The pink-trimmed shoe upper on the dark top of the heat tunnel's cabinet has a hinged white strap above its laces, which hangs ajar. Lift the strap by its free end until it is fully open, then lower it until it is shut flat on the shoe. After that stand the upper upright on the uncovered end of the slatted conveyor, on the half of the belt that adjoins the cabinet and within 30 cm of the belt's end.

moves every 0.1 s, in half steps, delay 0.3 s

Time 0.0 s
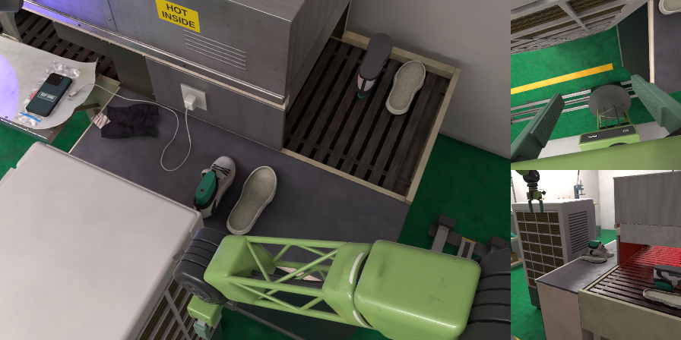C560 R481758319500600500543500590104e566627279

hold
B500500497
B500500488
B500500476
B500500463
B500500453
B500500443
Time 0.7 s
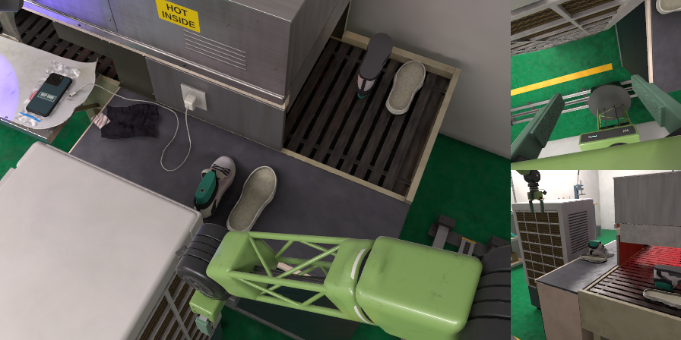C560 R484758324500600500546500589104e567627281

B500500436
B500500430
B500500425
B500500423
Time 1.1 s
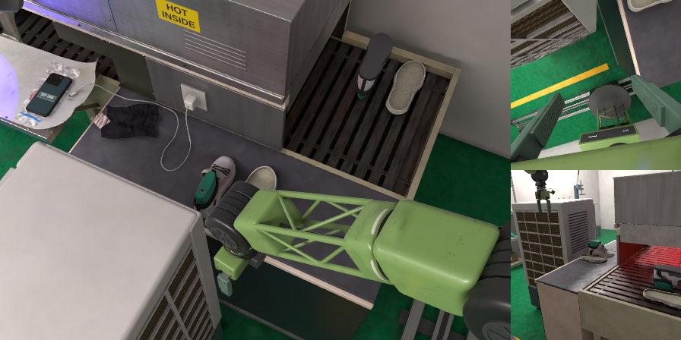C560 R498758346500600500560500580104e573627290

B500500423
B500500425
B500500429
B500500434
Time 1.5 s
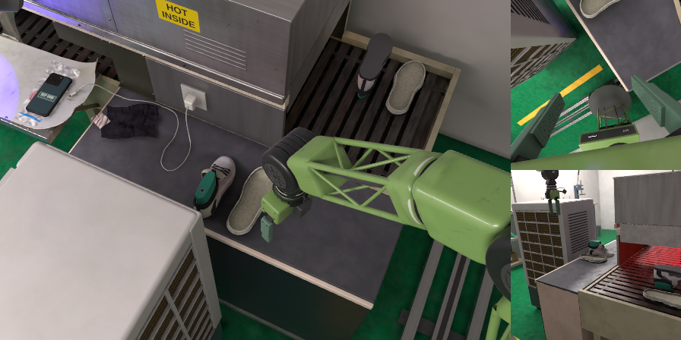C560 R523758372500600500577500564104e583627300

B500500442
B500500451
B500500462
B500500473
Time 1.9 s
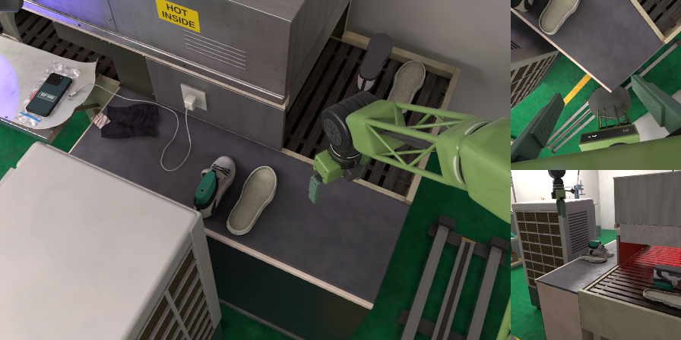C560 R549758390500600500588500548104e594627308

B500500485
hold
hold
hold
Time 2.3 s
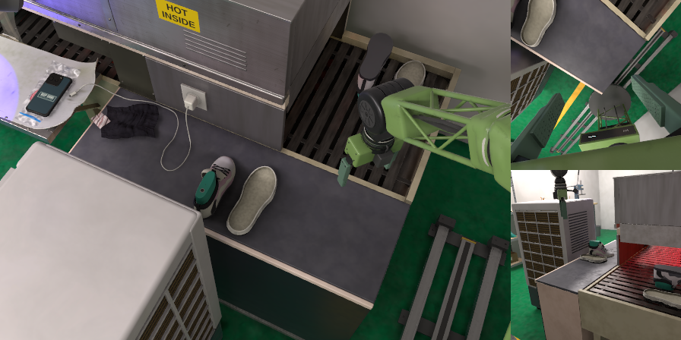C560 R562758396500600500592500540104e599627310

hold
R492504503500502500500
R483510506499504503500
R470518511497506503500
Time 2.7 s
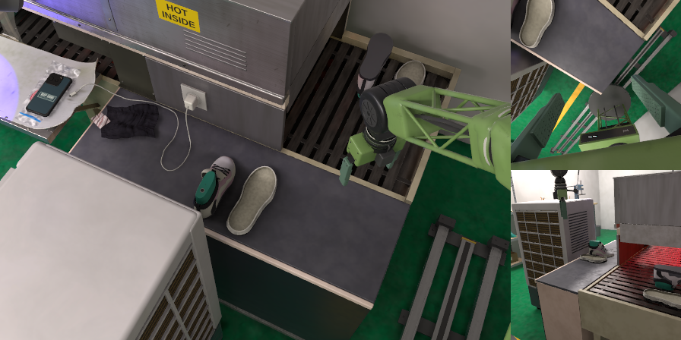C560 R562758396500600500592500540104e599627310

R459526517496510506500
R440538523496514508500
R427544528494516508500
R416550532493520511500
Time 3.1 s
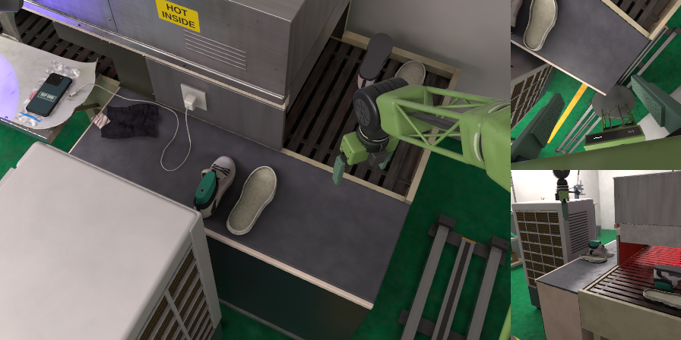C560 R555762399497600498594503535104e595629315

R412554534493522511500
R410554534494522513500
R407556536492522513500
R408556535492522513500
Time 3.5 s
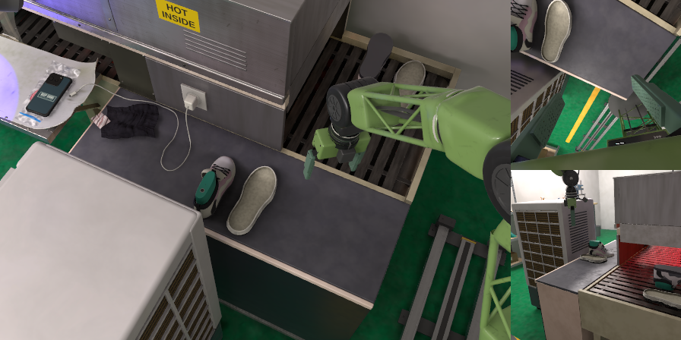C560 R538772405490599494597511521104e585636329

R407556536494520513500
R407552537494520513500
R409554537494522513500
R409554537494522513500
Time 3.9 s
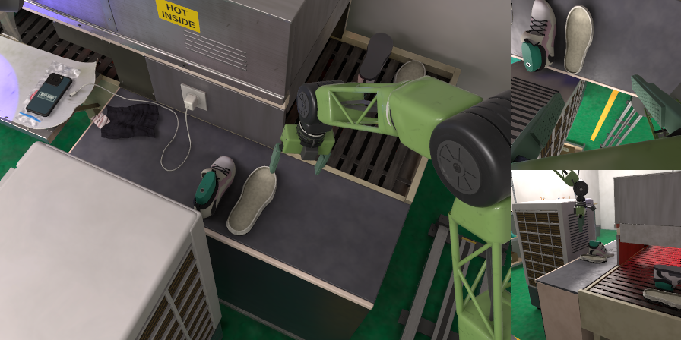C560 R518784413480598491598520505104e573646344

R407554537494522513500
R407554537491522512500
R409554537493522511500
R415550535494520513500
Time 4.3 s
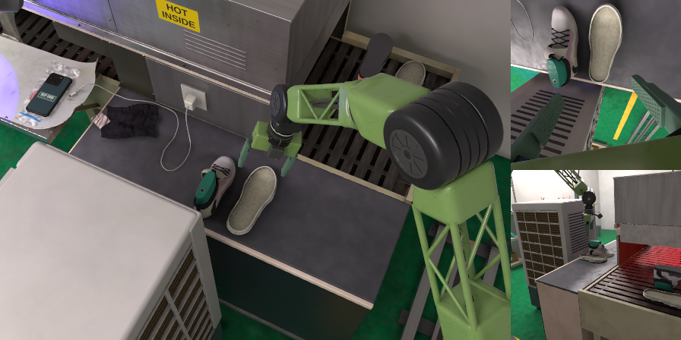C560 R498796421470595490595528487104e562657356

R422544532496518512500
R435536527497516510500
R448528521496512508500
R465518515498508505500
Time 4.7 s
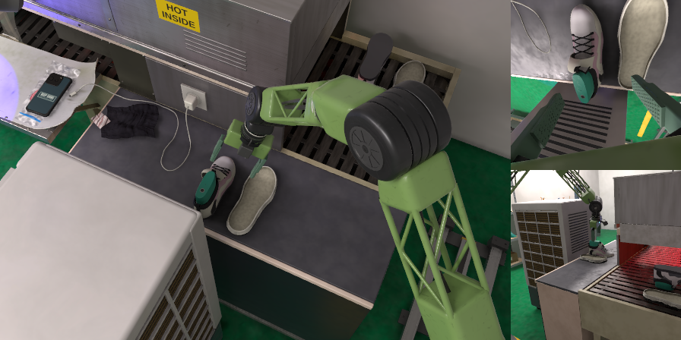C560 R480807429462592490590534472104e551669365

R480512509499506504500
R491504505
hold
hold
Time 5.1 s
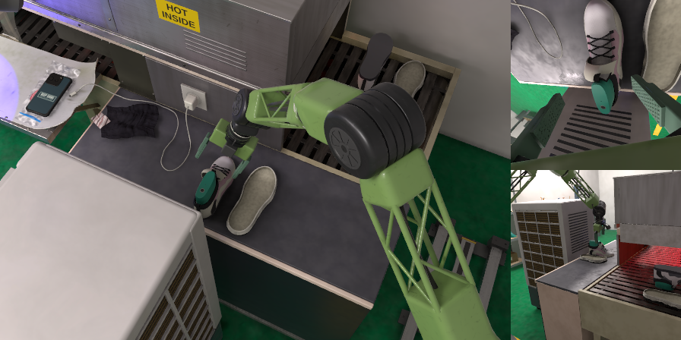C560 R471812432457590491586537465104e546675369

hold
R499510503
R498522507
R496538512
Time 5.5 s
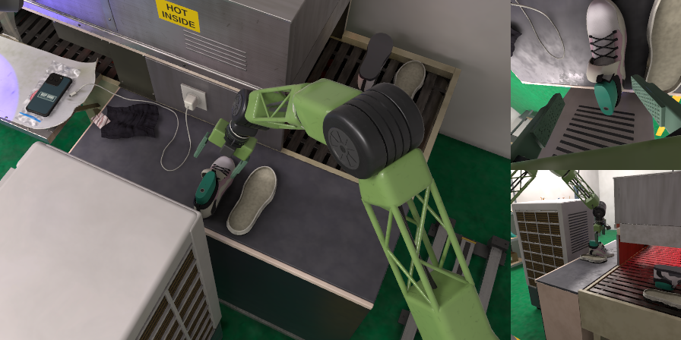C560 R471812433457590492586538465104e546675369

R495546515
R493550515
R492544513
R489530510
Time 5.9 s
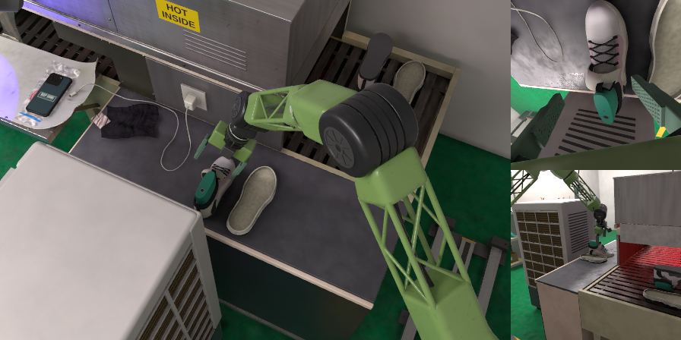C560 R470819435457590492586538465104e544681373

R486514509
R485498505
R487488505
R487478505499500498500
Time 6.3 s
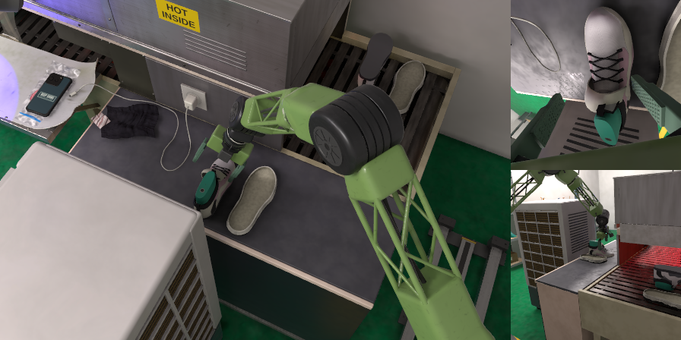C560 R468826438457590492586538465104e541686377

R487478507499500496500
R486482507495500493500
R481482507495500491500
R477486508495500487500
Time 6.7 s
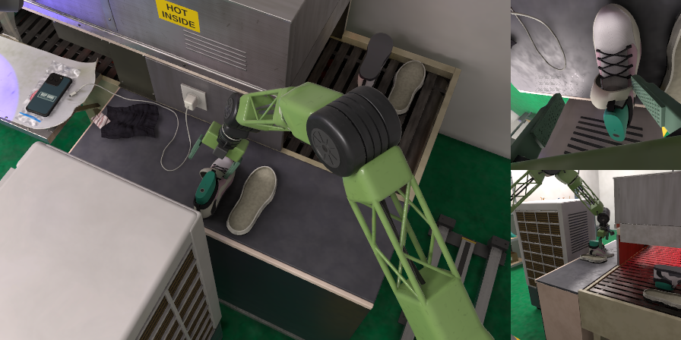C560 R465822439459591491586536465104e540686376

R477488508495500487500
R476494509493500487500
R476496511493500486500
R474500511493498486500
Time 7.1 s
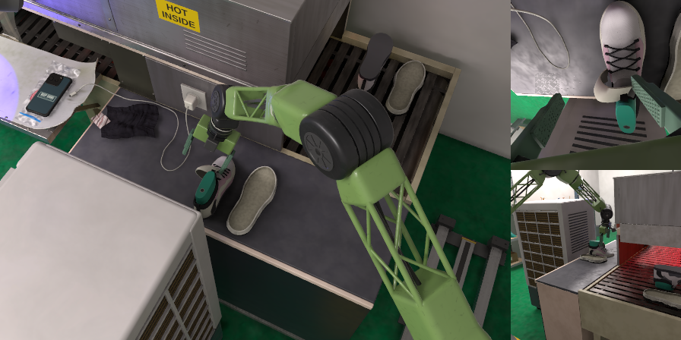C560 R461819440467593487589527463104e536688375

R474500509493500487500
R472504510495500487500
R472508510495500487500
R474510509495500487500
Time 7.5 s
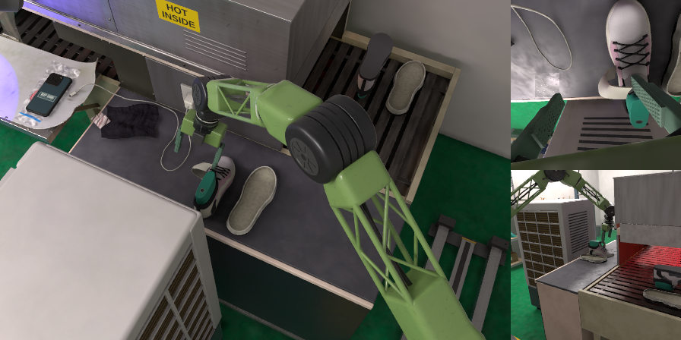C560 R456818443476595482591515462104e531696378

R478510510493500487500
R479510507494500489500
R481510507497500492500
R485506505
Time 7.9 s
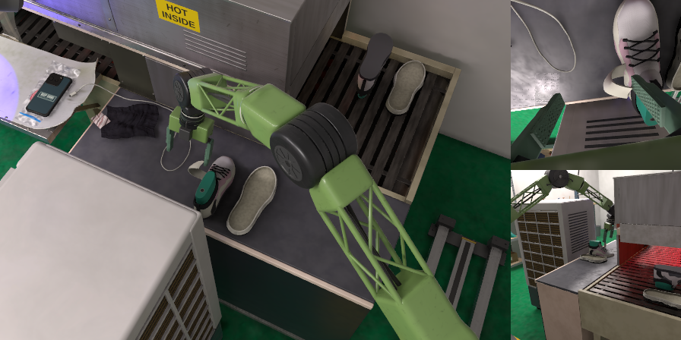C560 R450820445486596478592504462104e524705380

R489504504499500498500
hold
R498500501
hold
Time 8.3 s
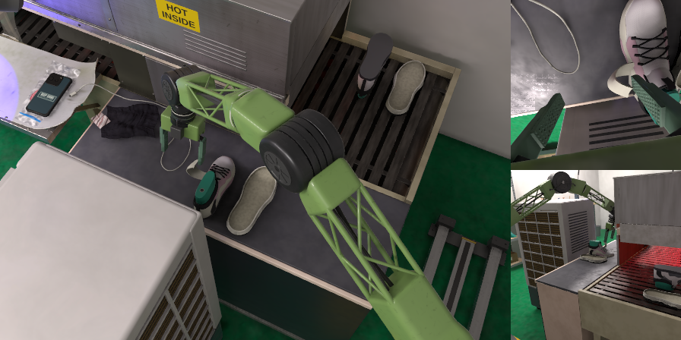C560 R447821446490597476592500462104e520711381

hold
R516502496499498496500
R531504491497496492500
R545508484496496489500
R553512481495496485500
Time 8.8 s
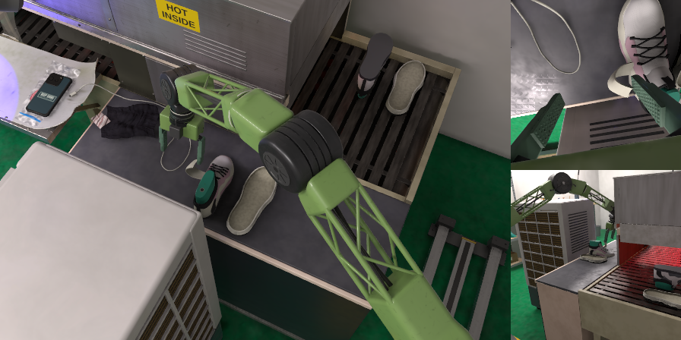C560 R447821446491597476593500462104e521711381

R548520481495498487500
R537528485496500489500
R526528484
R519524487
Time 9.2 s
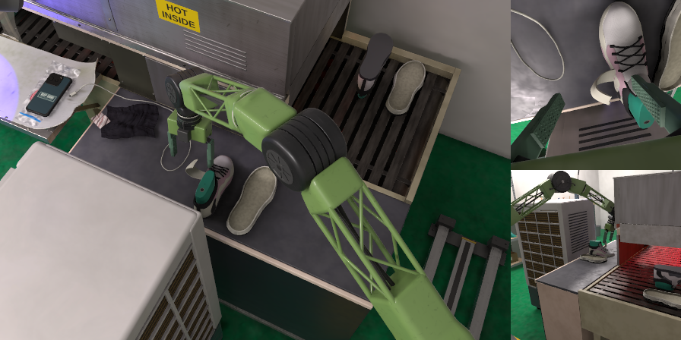C560 R457824443500596472593490465104e522709381

R516508490
R514496493
R515486495501500502500
R515478495501500504500
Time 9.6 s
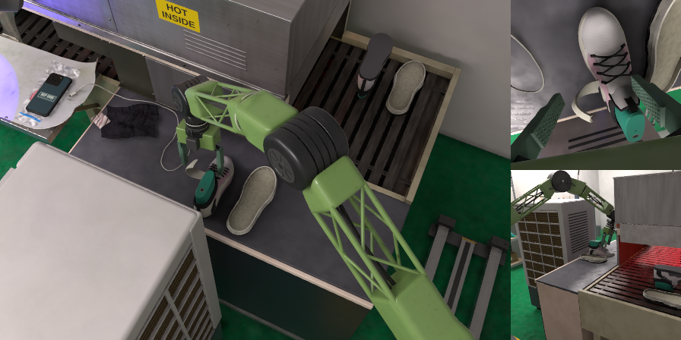C560 R462829439503596471593486465104e523708381

R519476493502500506500
R521476493503500508500
R523478494503500508500
R525480493502500506500
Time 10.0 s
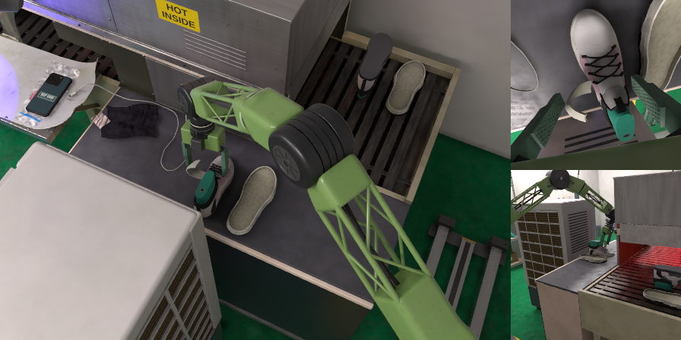C560 R466826438501596472593489465104e527702380

R527486492502500506500
R527490492503498508500
R530494489502500506500
R530498489501500504500
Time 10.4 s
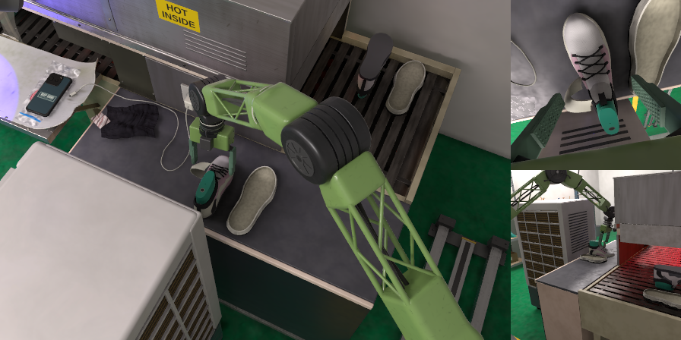C560 R471821437496596474593494464104e532694377

R530502489501500504500
R532506489
R532510489501500502500
R528512490
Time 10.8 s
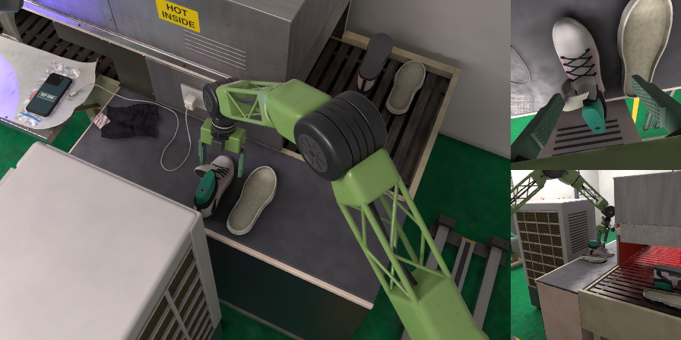C560 R477820434492597476594499465104e537688376

R528514490
R527516492
R525518493
R519520493
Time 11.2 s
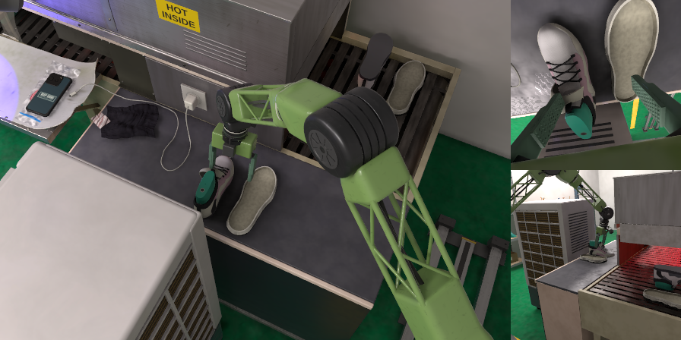C560 R484822432490597476594501465104e541686376

R513520495
R509516497
R506512498
R501510497
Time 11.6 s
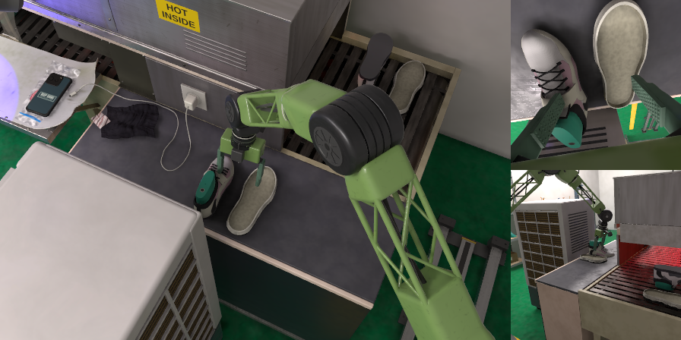C560 R488826430490597476594500465104e542686377

hold
hold
hold
R500500500
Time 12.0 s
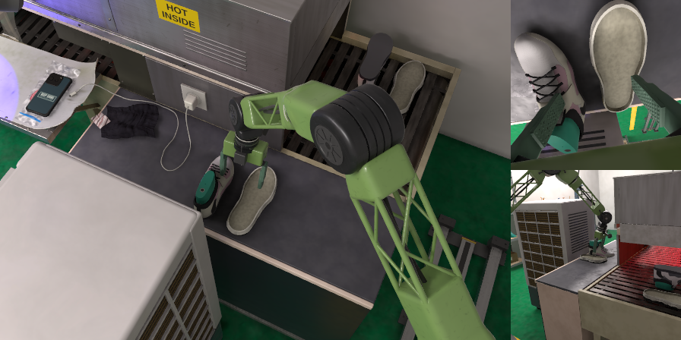C560 R489828430490597476593501465104e542686377

R501492502
R496482506
R487476511
R471478515
R455484518
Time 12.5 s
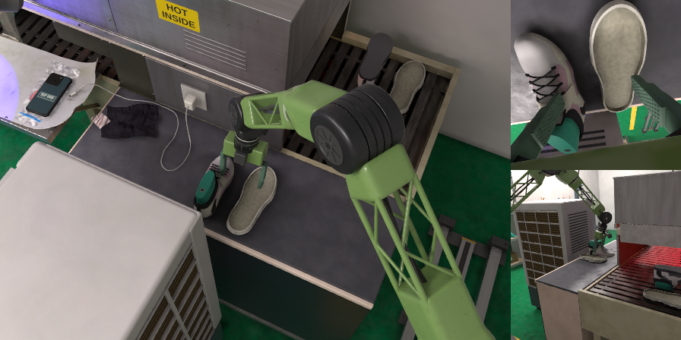C560 R489827430490597476594501465104e542685377

R444492520
R439498520
R444502505
R453504487
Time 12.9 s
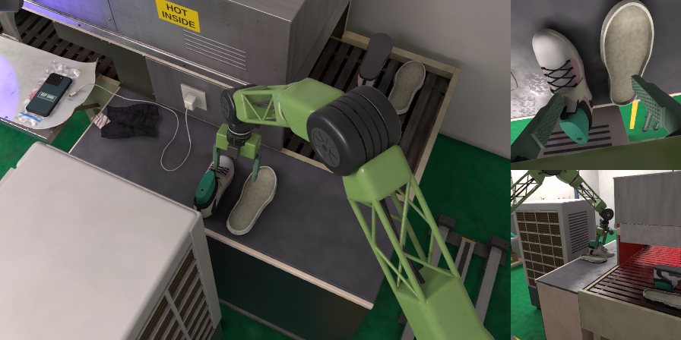C560 R482823434491597476594500465104e538689377

R466504472
R475504460
R480504456
R482504462
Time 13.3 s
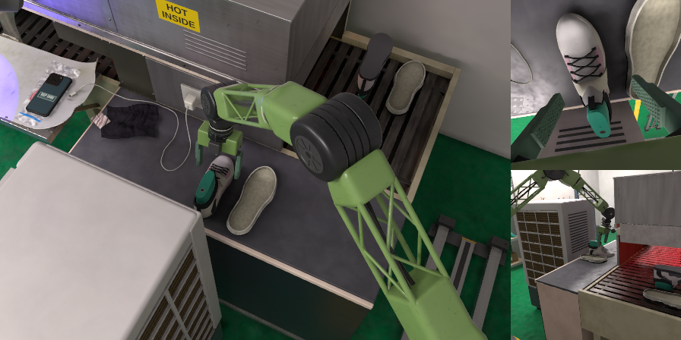C560 R471823434491597476594500465104e532692376

R488504472
R493504481
R497502491
hold
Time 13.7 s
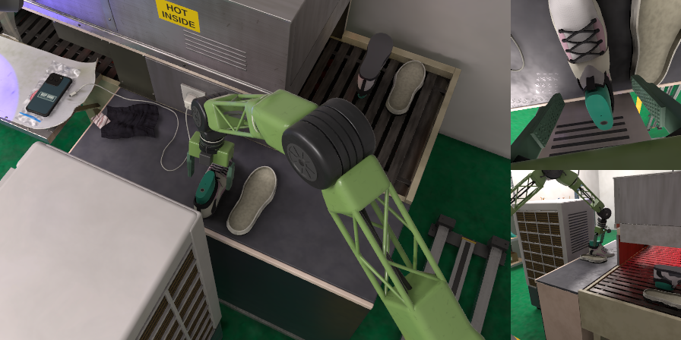C560 R467824425491597476594500465104e530690371

hold
hold
R501500502500500500460
R501500502500500500460
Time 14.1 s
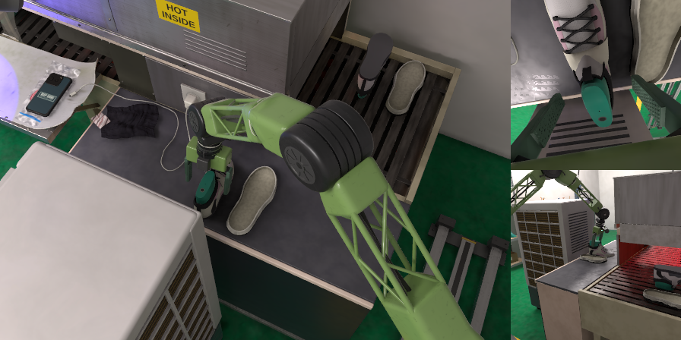C560 R466824424491597476594500465104e529689371

R500500500500500500460
R500500500500500500460
R500500500500500500460
R500500500500500500460
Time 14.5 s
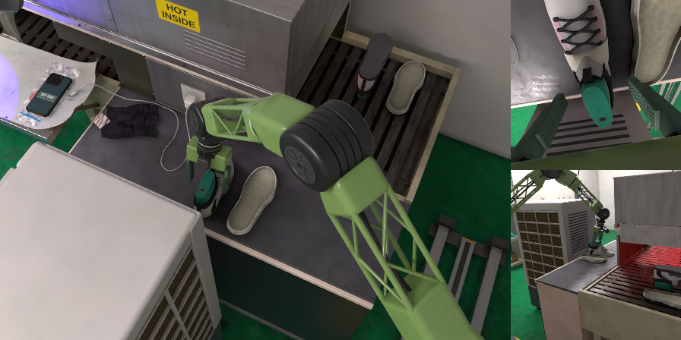C560 R466824424491597476594500465080e529690371

R500500500500500500460
R500500500500500500463
hold
hold
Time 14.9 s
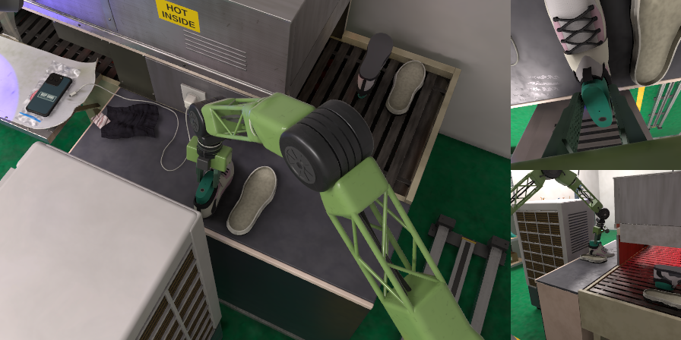C560 R466824424491597476594500465031e529690371

hold
R500494500
R500484500
R500468500
R500454500
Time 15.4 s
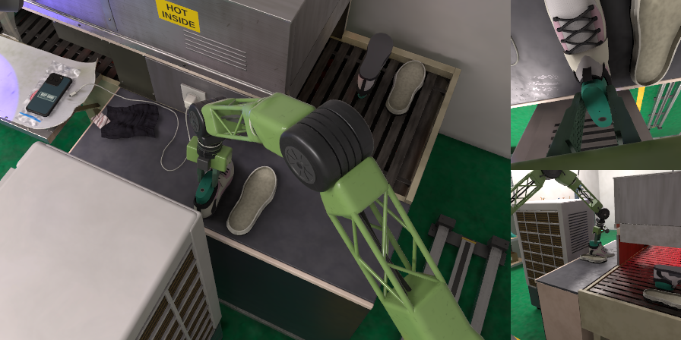C560 R466824424491597476594500465030e529689371

R500446500
R501448502
R500462500
R500478500
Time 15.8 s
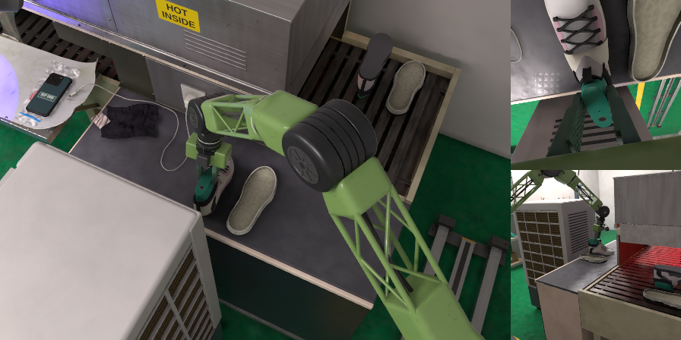C560 R466818424491597476594500465030e531685368

R500486500
hold
hold
hold
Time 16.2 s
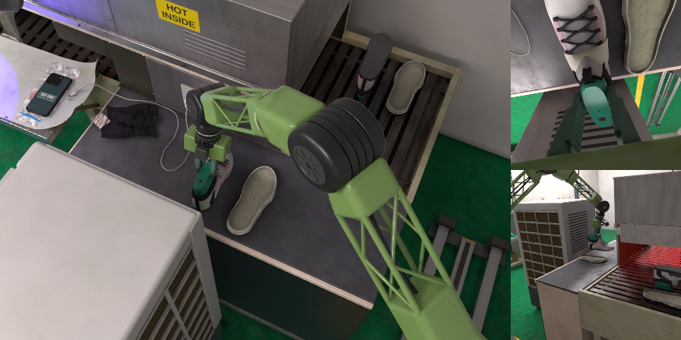C560 R466811424491597476594500465030e533683367

R508496497500502500500
R516496496
R531494491500506500500
R542494487500510500500
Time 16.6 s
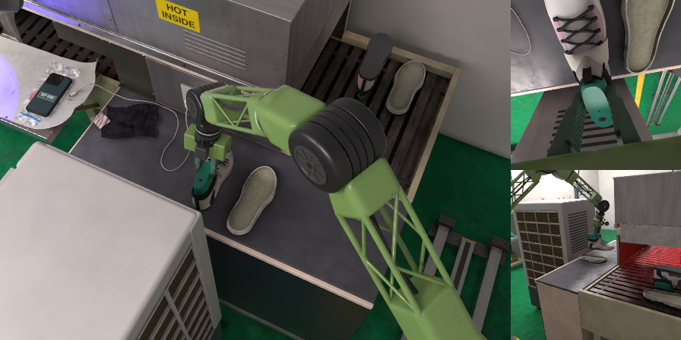C560 R466811423491597476593500464030e533682367

R559490481500512500500
R573488478500514500500
R587486475501516497500
R592486473501518497500
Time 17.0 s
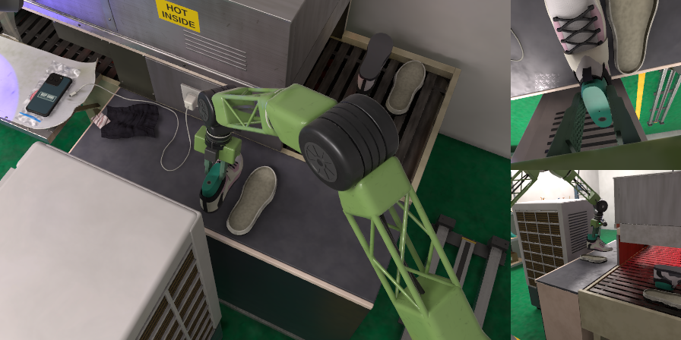C560 R475810421489596476591500458030e539677365

R594486471500518500500
R595486474500520500500
R593488481500520500500
R590490491500520500500
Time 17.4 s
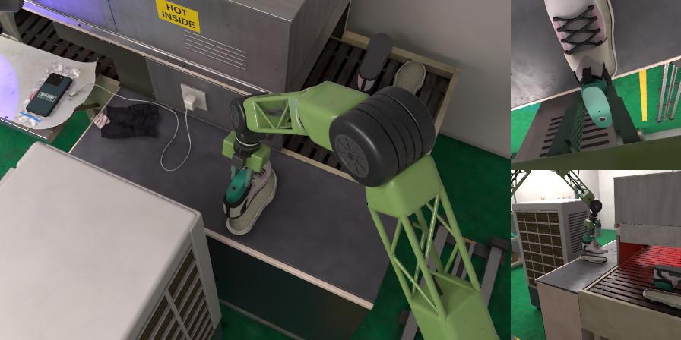C560 R495808414486597478585500447030e551666361

R589490506499520498500
R587490518499520498500
R584494534500520500500
R582496545500520500500
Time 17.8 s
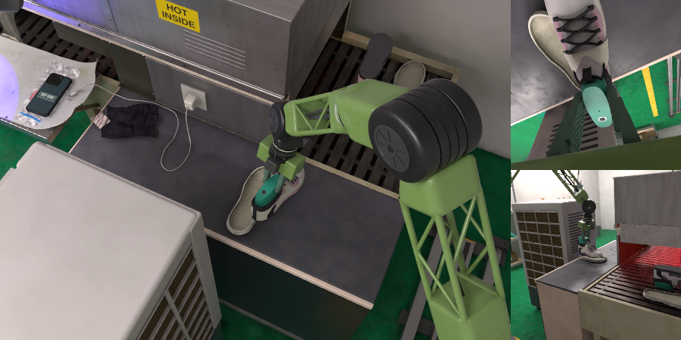C560 R514806412483597481575500434030e564658359

R581496554500520500500
R580496558500520500500
R577498562502520499500
R574502563501520497500
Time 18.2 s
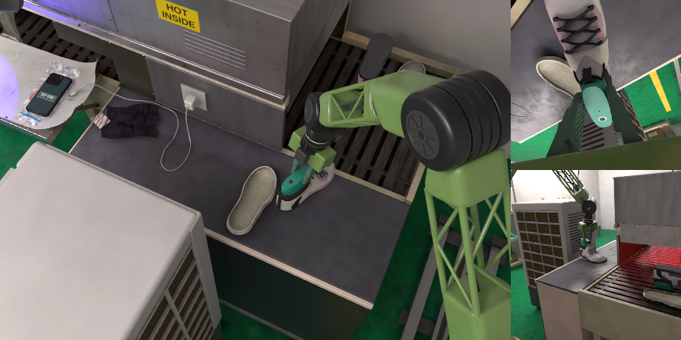C560 R532806421480596483564500423030e576657363

R570504564499520498500
R564508566500518500500
R558512568500516500500
R553512570502514499500
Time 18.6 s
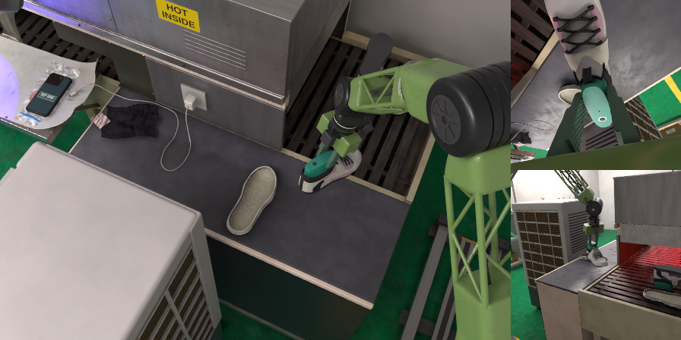C560 R549806434478597486552500414030e586659369

R549518572502512499500
R544520569500512500500
R541522568500512500500
R537524563502510499500
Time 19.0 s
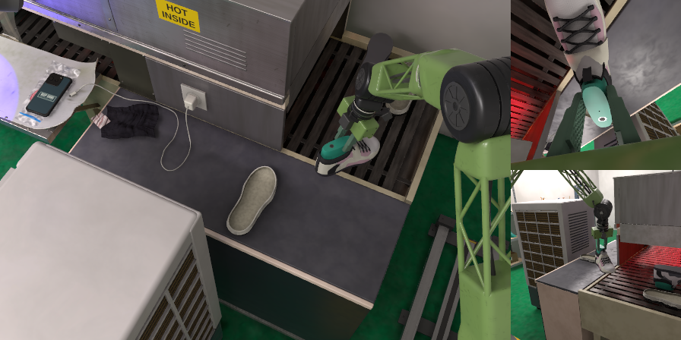C560 R561810450477597489542500409030e593665378

R531526551502508499500
R523530541500506500500
R517530530500504500500
R513530519500504500500
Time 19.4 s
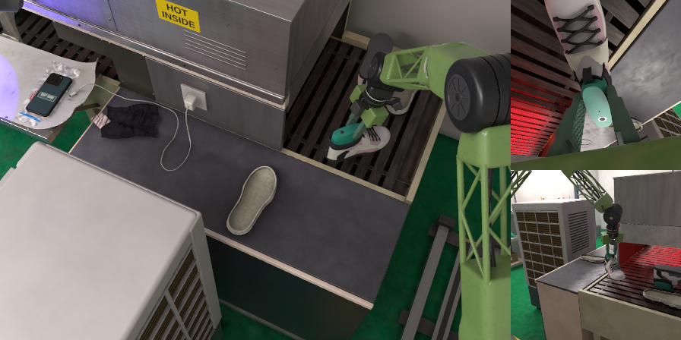C560 R569816463476597491535500406030e598673388

R505526507
R501522502
R500512500
R502506499
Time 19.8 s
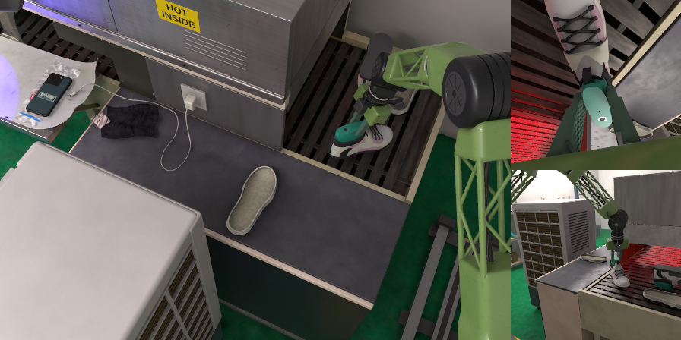C560 R572823467475596491532500405030e599679393

hold
hold
R500496500
hold
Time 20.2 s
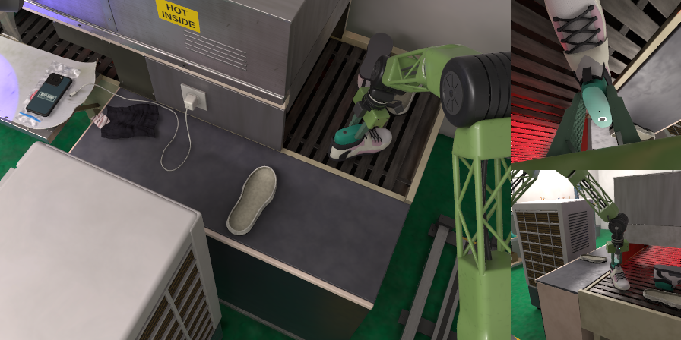C560 R572826467475597491533500405030e599680394

R500498500
R500502500
R500506500
R500508500
R502508499
R502510499
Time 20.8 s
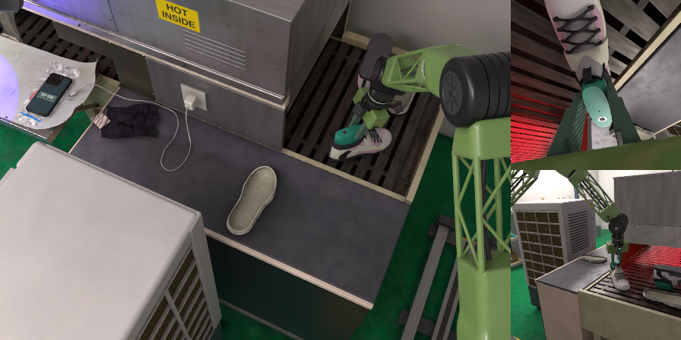C560 R572826467475597491533500405030e599681395

R500496500
hold
hold
hold
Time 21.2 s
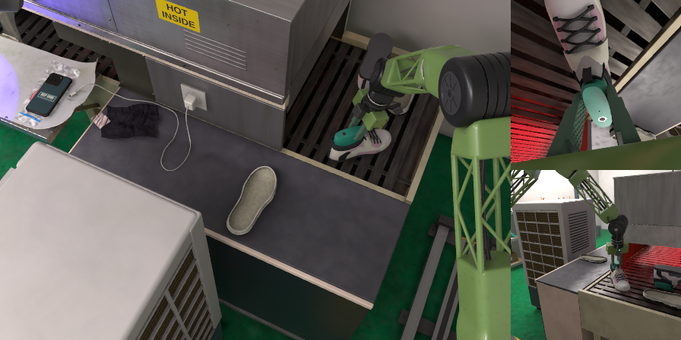C560 R572827467475597492533500405030e599681395

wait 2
R502498499
R502502499500500500540
R500502500500500500540
R500502500500500500540
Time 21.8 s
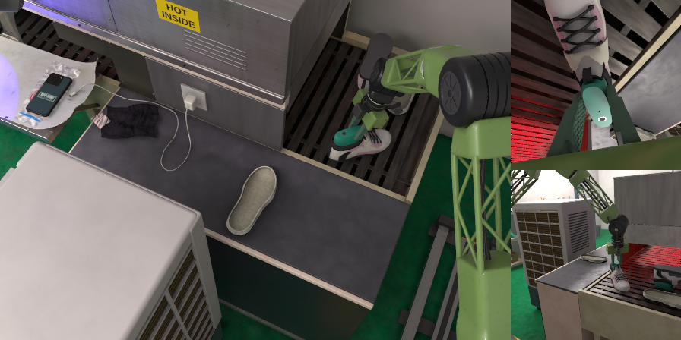C560 R572827467475597492533500405030e599681395

R500500500500500500540
R500500500500500500528
hold
hold
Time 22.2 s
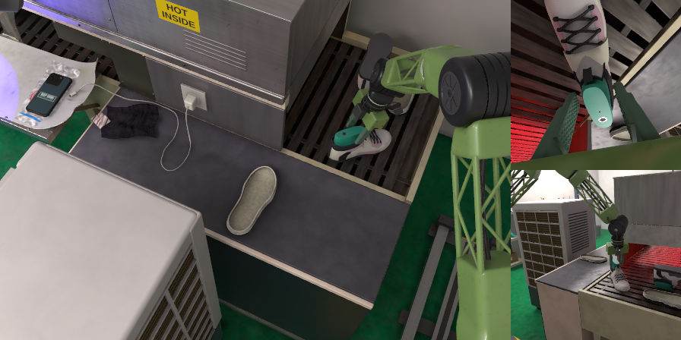C560 R572827467475597492533500405066e599681395

hold
R500498500
R500490500
R500480500
R500462500
R500444500
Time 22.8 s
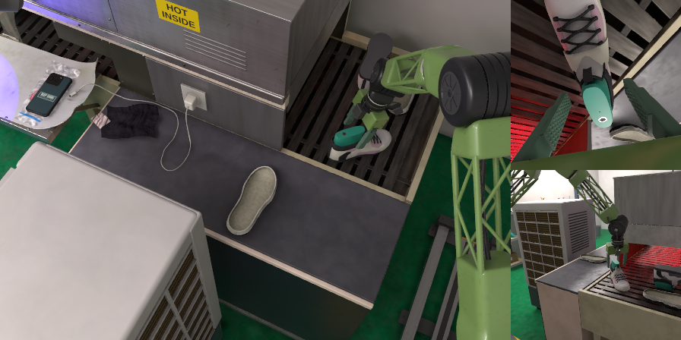C560 R572827467475597492533500405080e599681395

R500426500
R500420500
R500426500
R500436500
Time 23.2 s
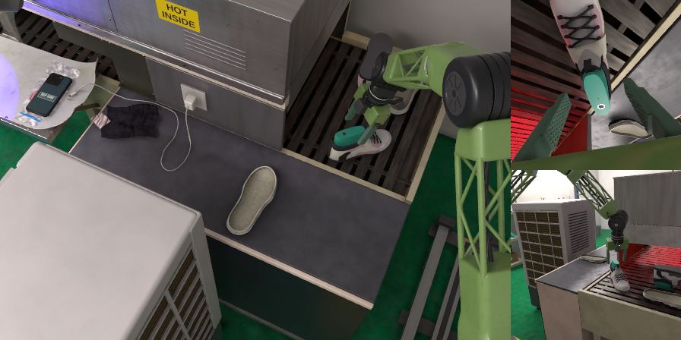C560 R572817467475597492533500405080e600675390

R500456500
R500472500
R500488500
hold
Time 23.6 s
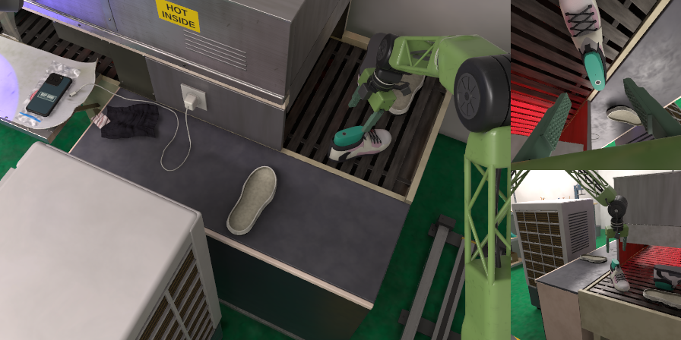C560 R572802467475597492533500405080e601668383

hold
hold
hold
hold
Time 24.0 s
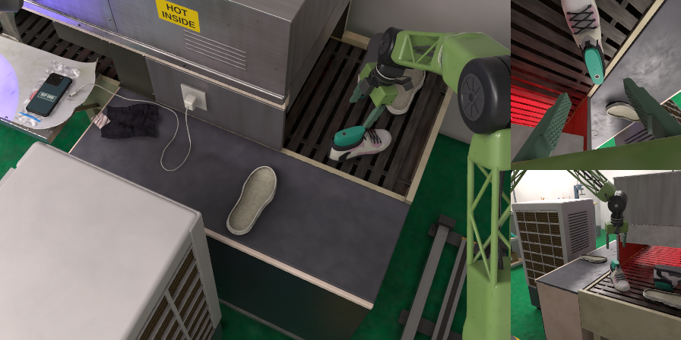C560 R572800467475597492533500405080e601668382

hold
hold
hold
hold
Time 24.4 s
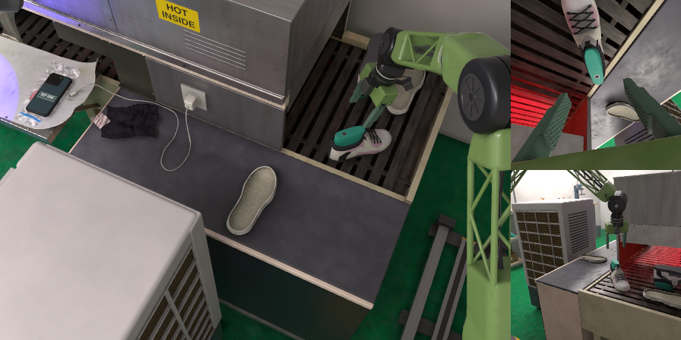C560 R572800467475597492533500405080e601668382

hold
hold
hold
hold
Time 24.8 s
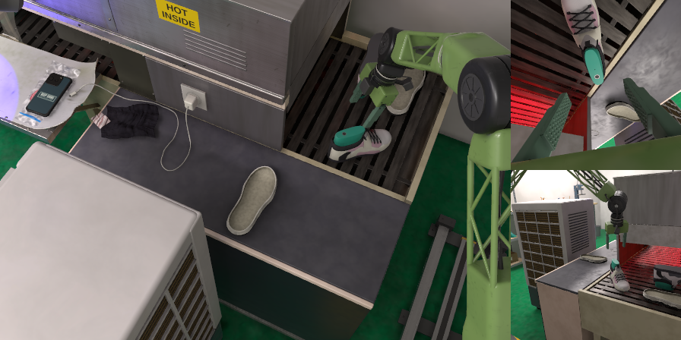C560 R572800467475597492533500405080e601668382

done
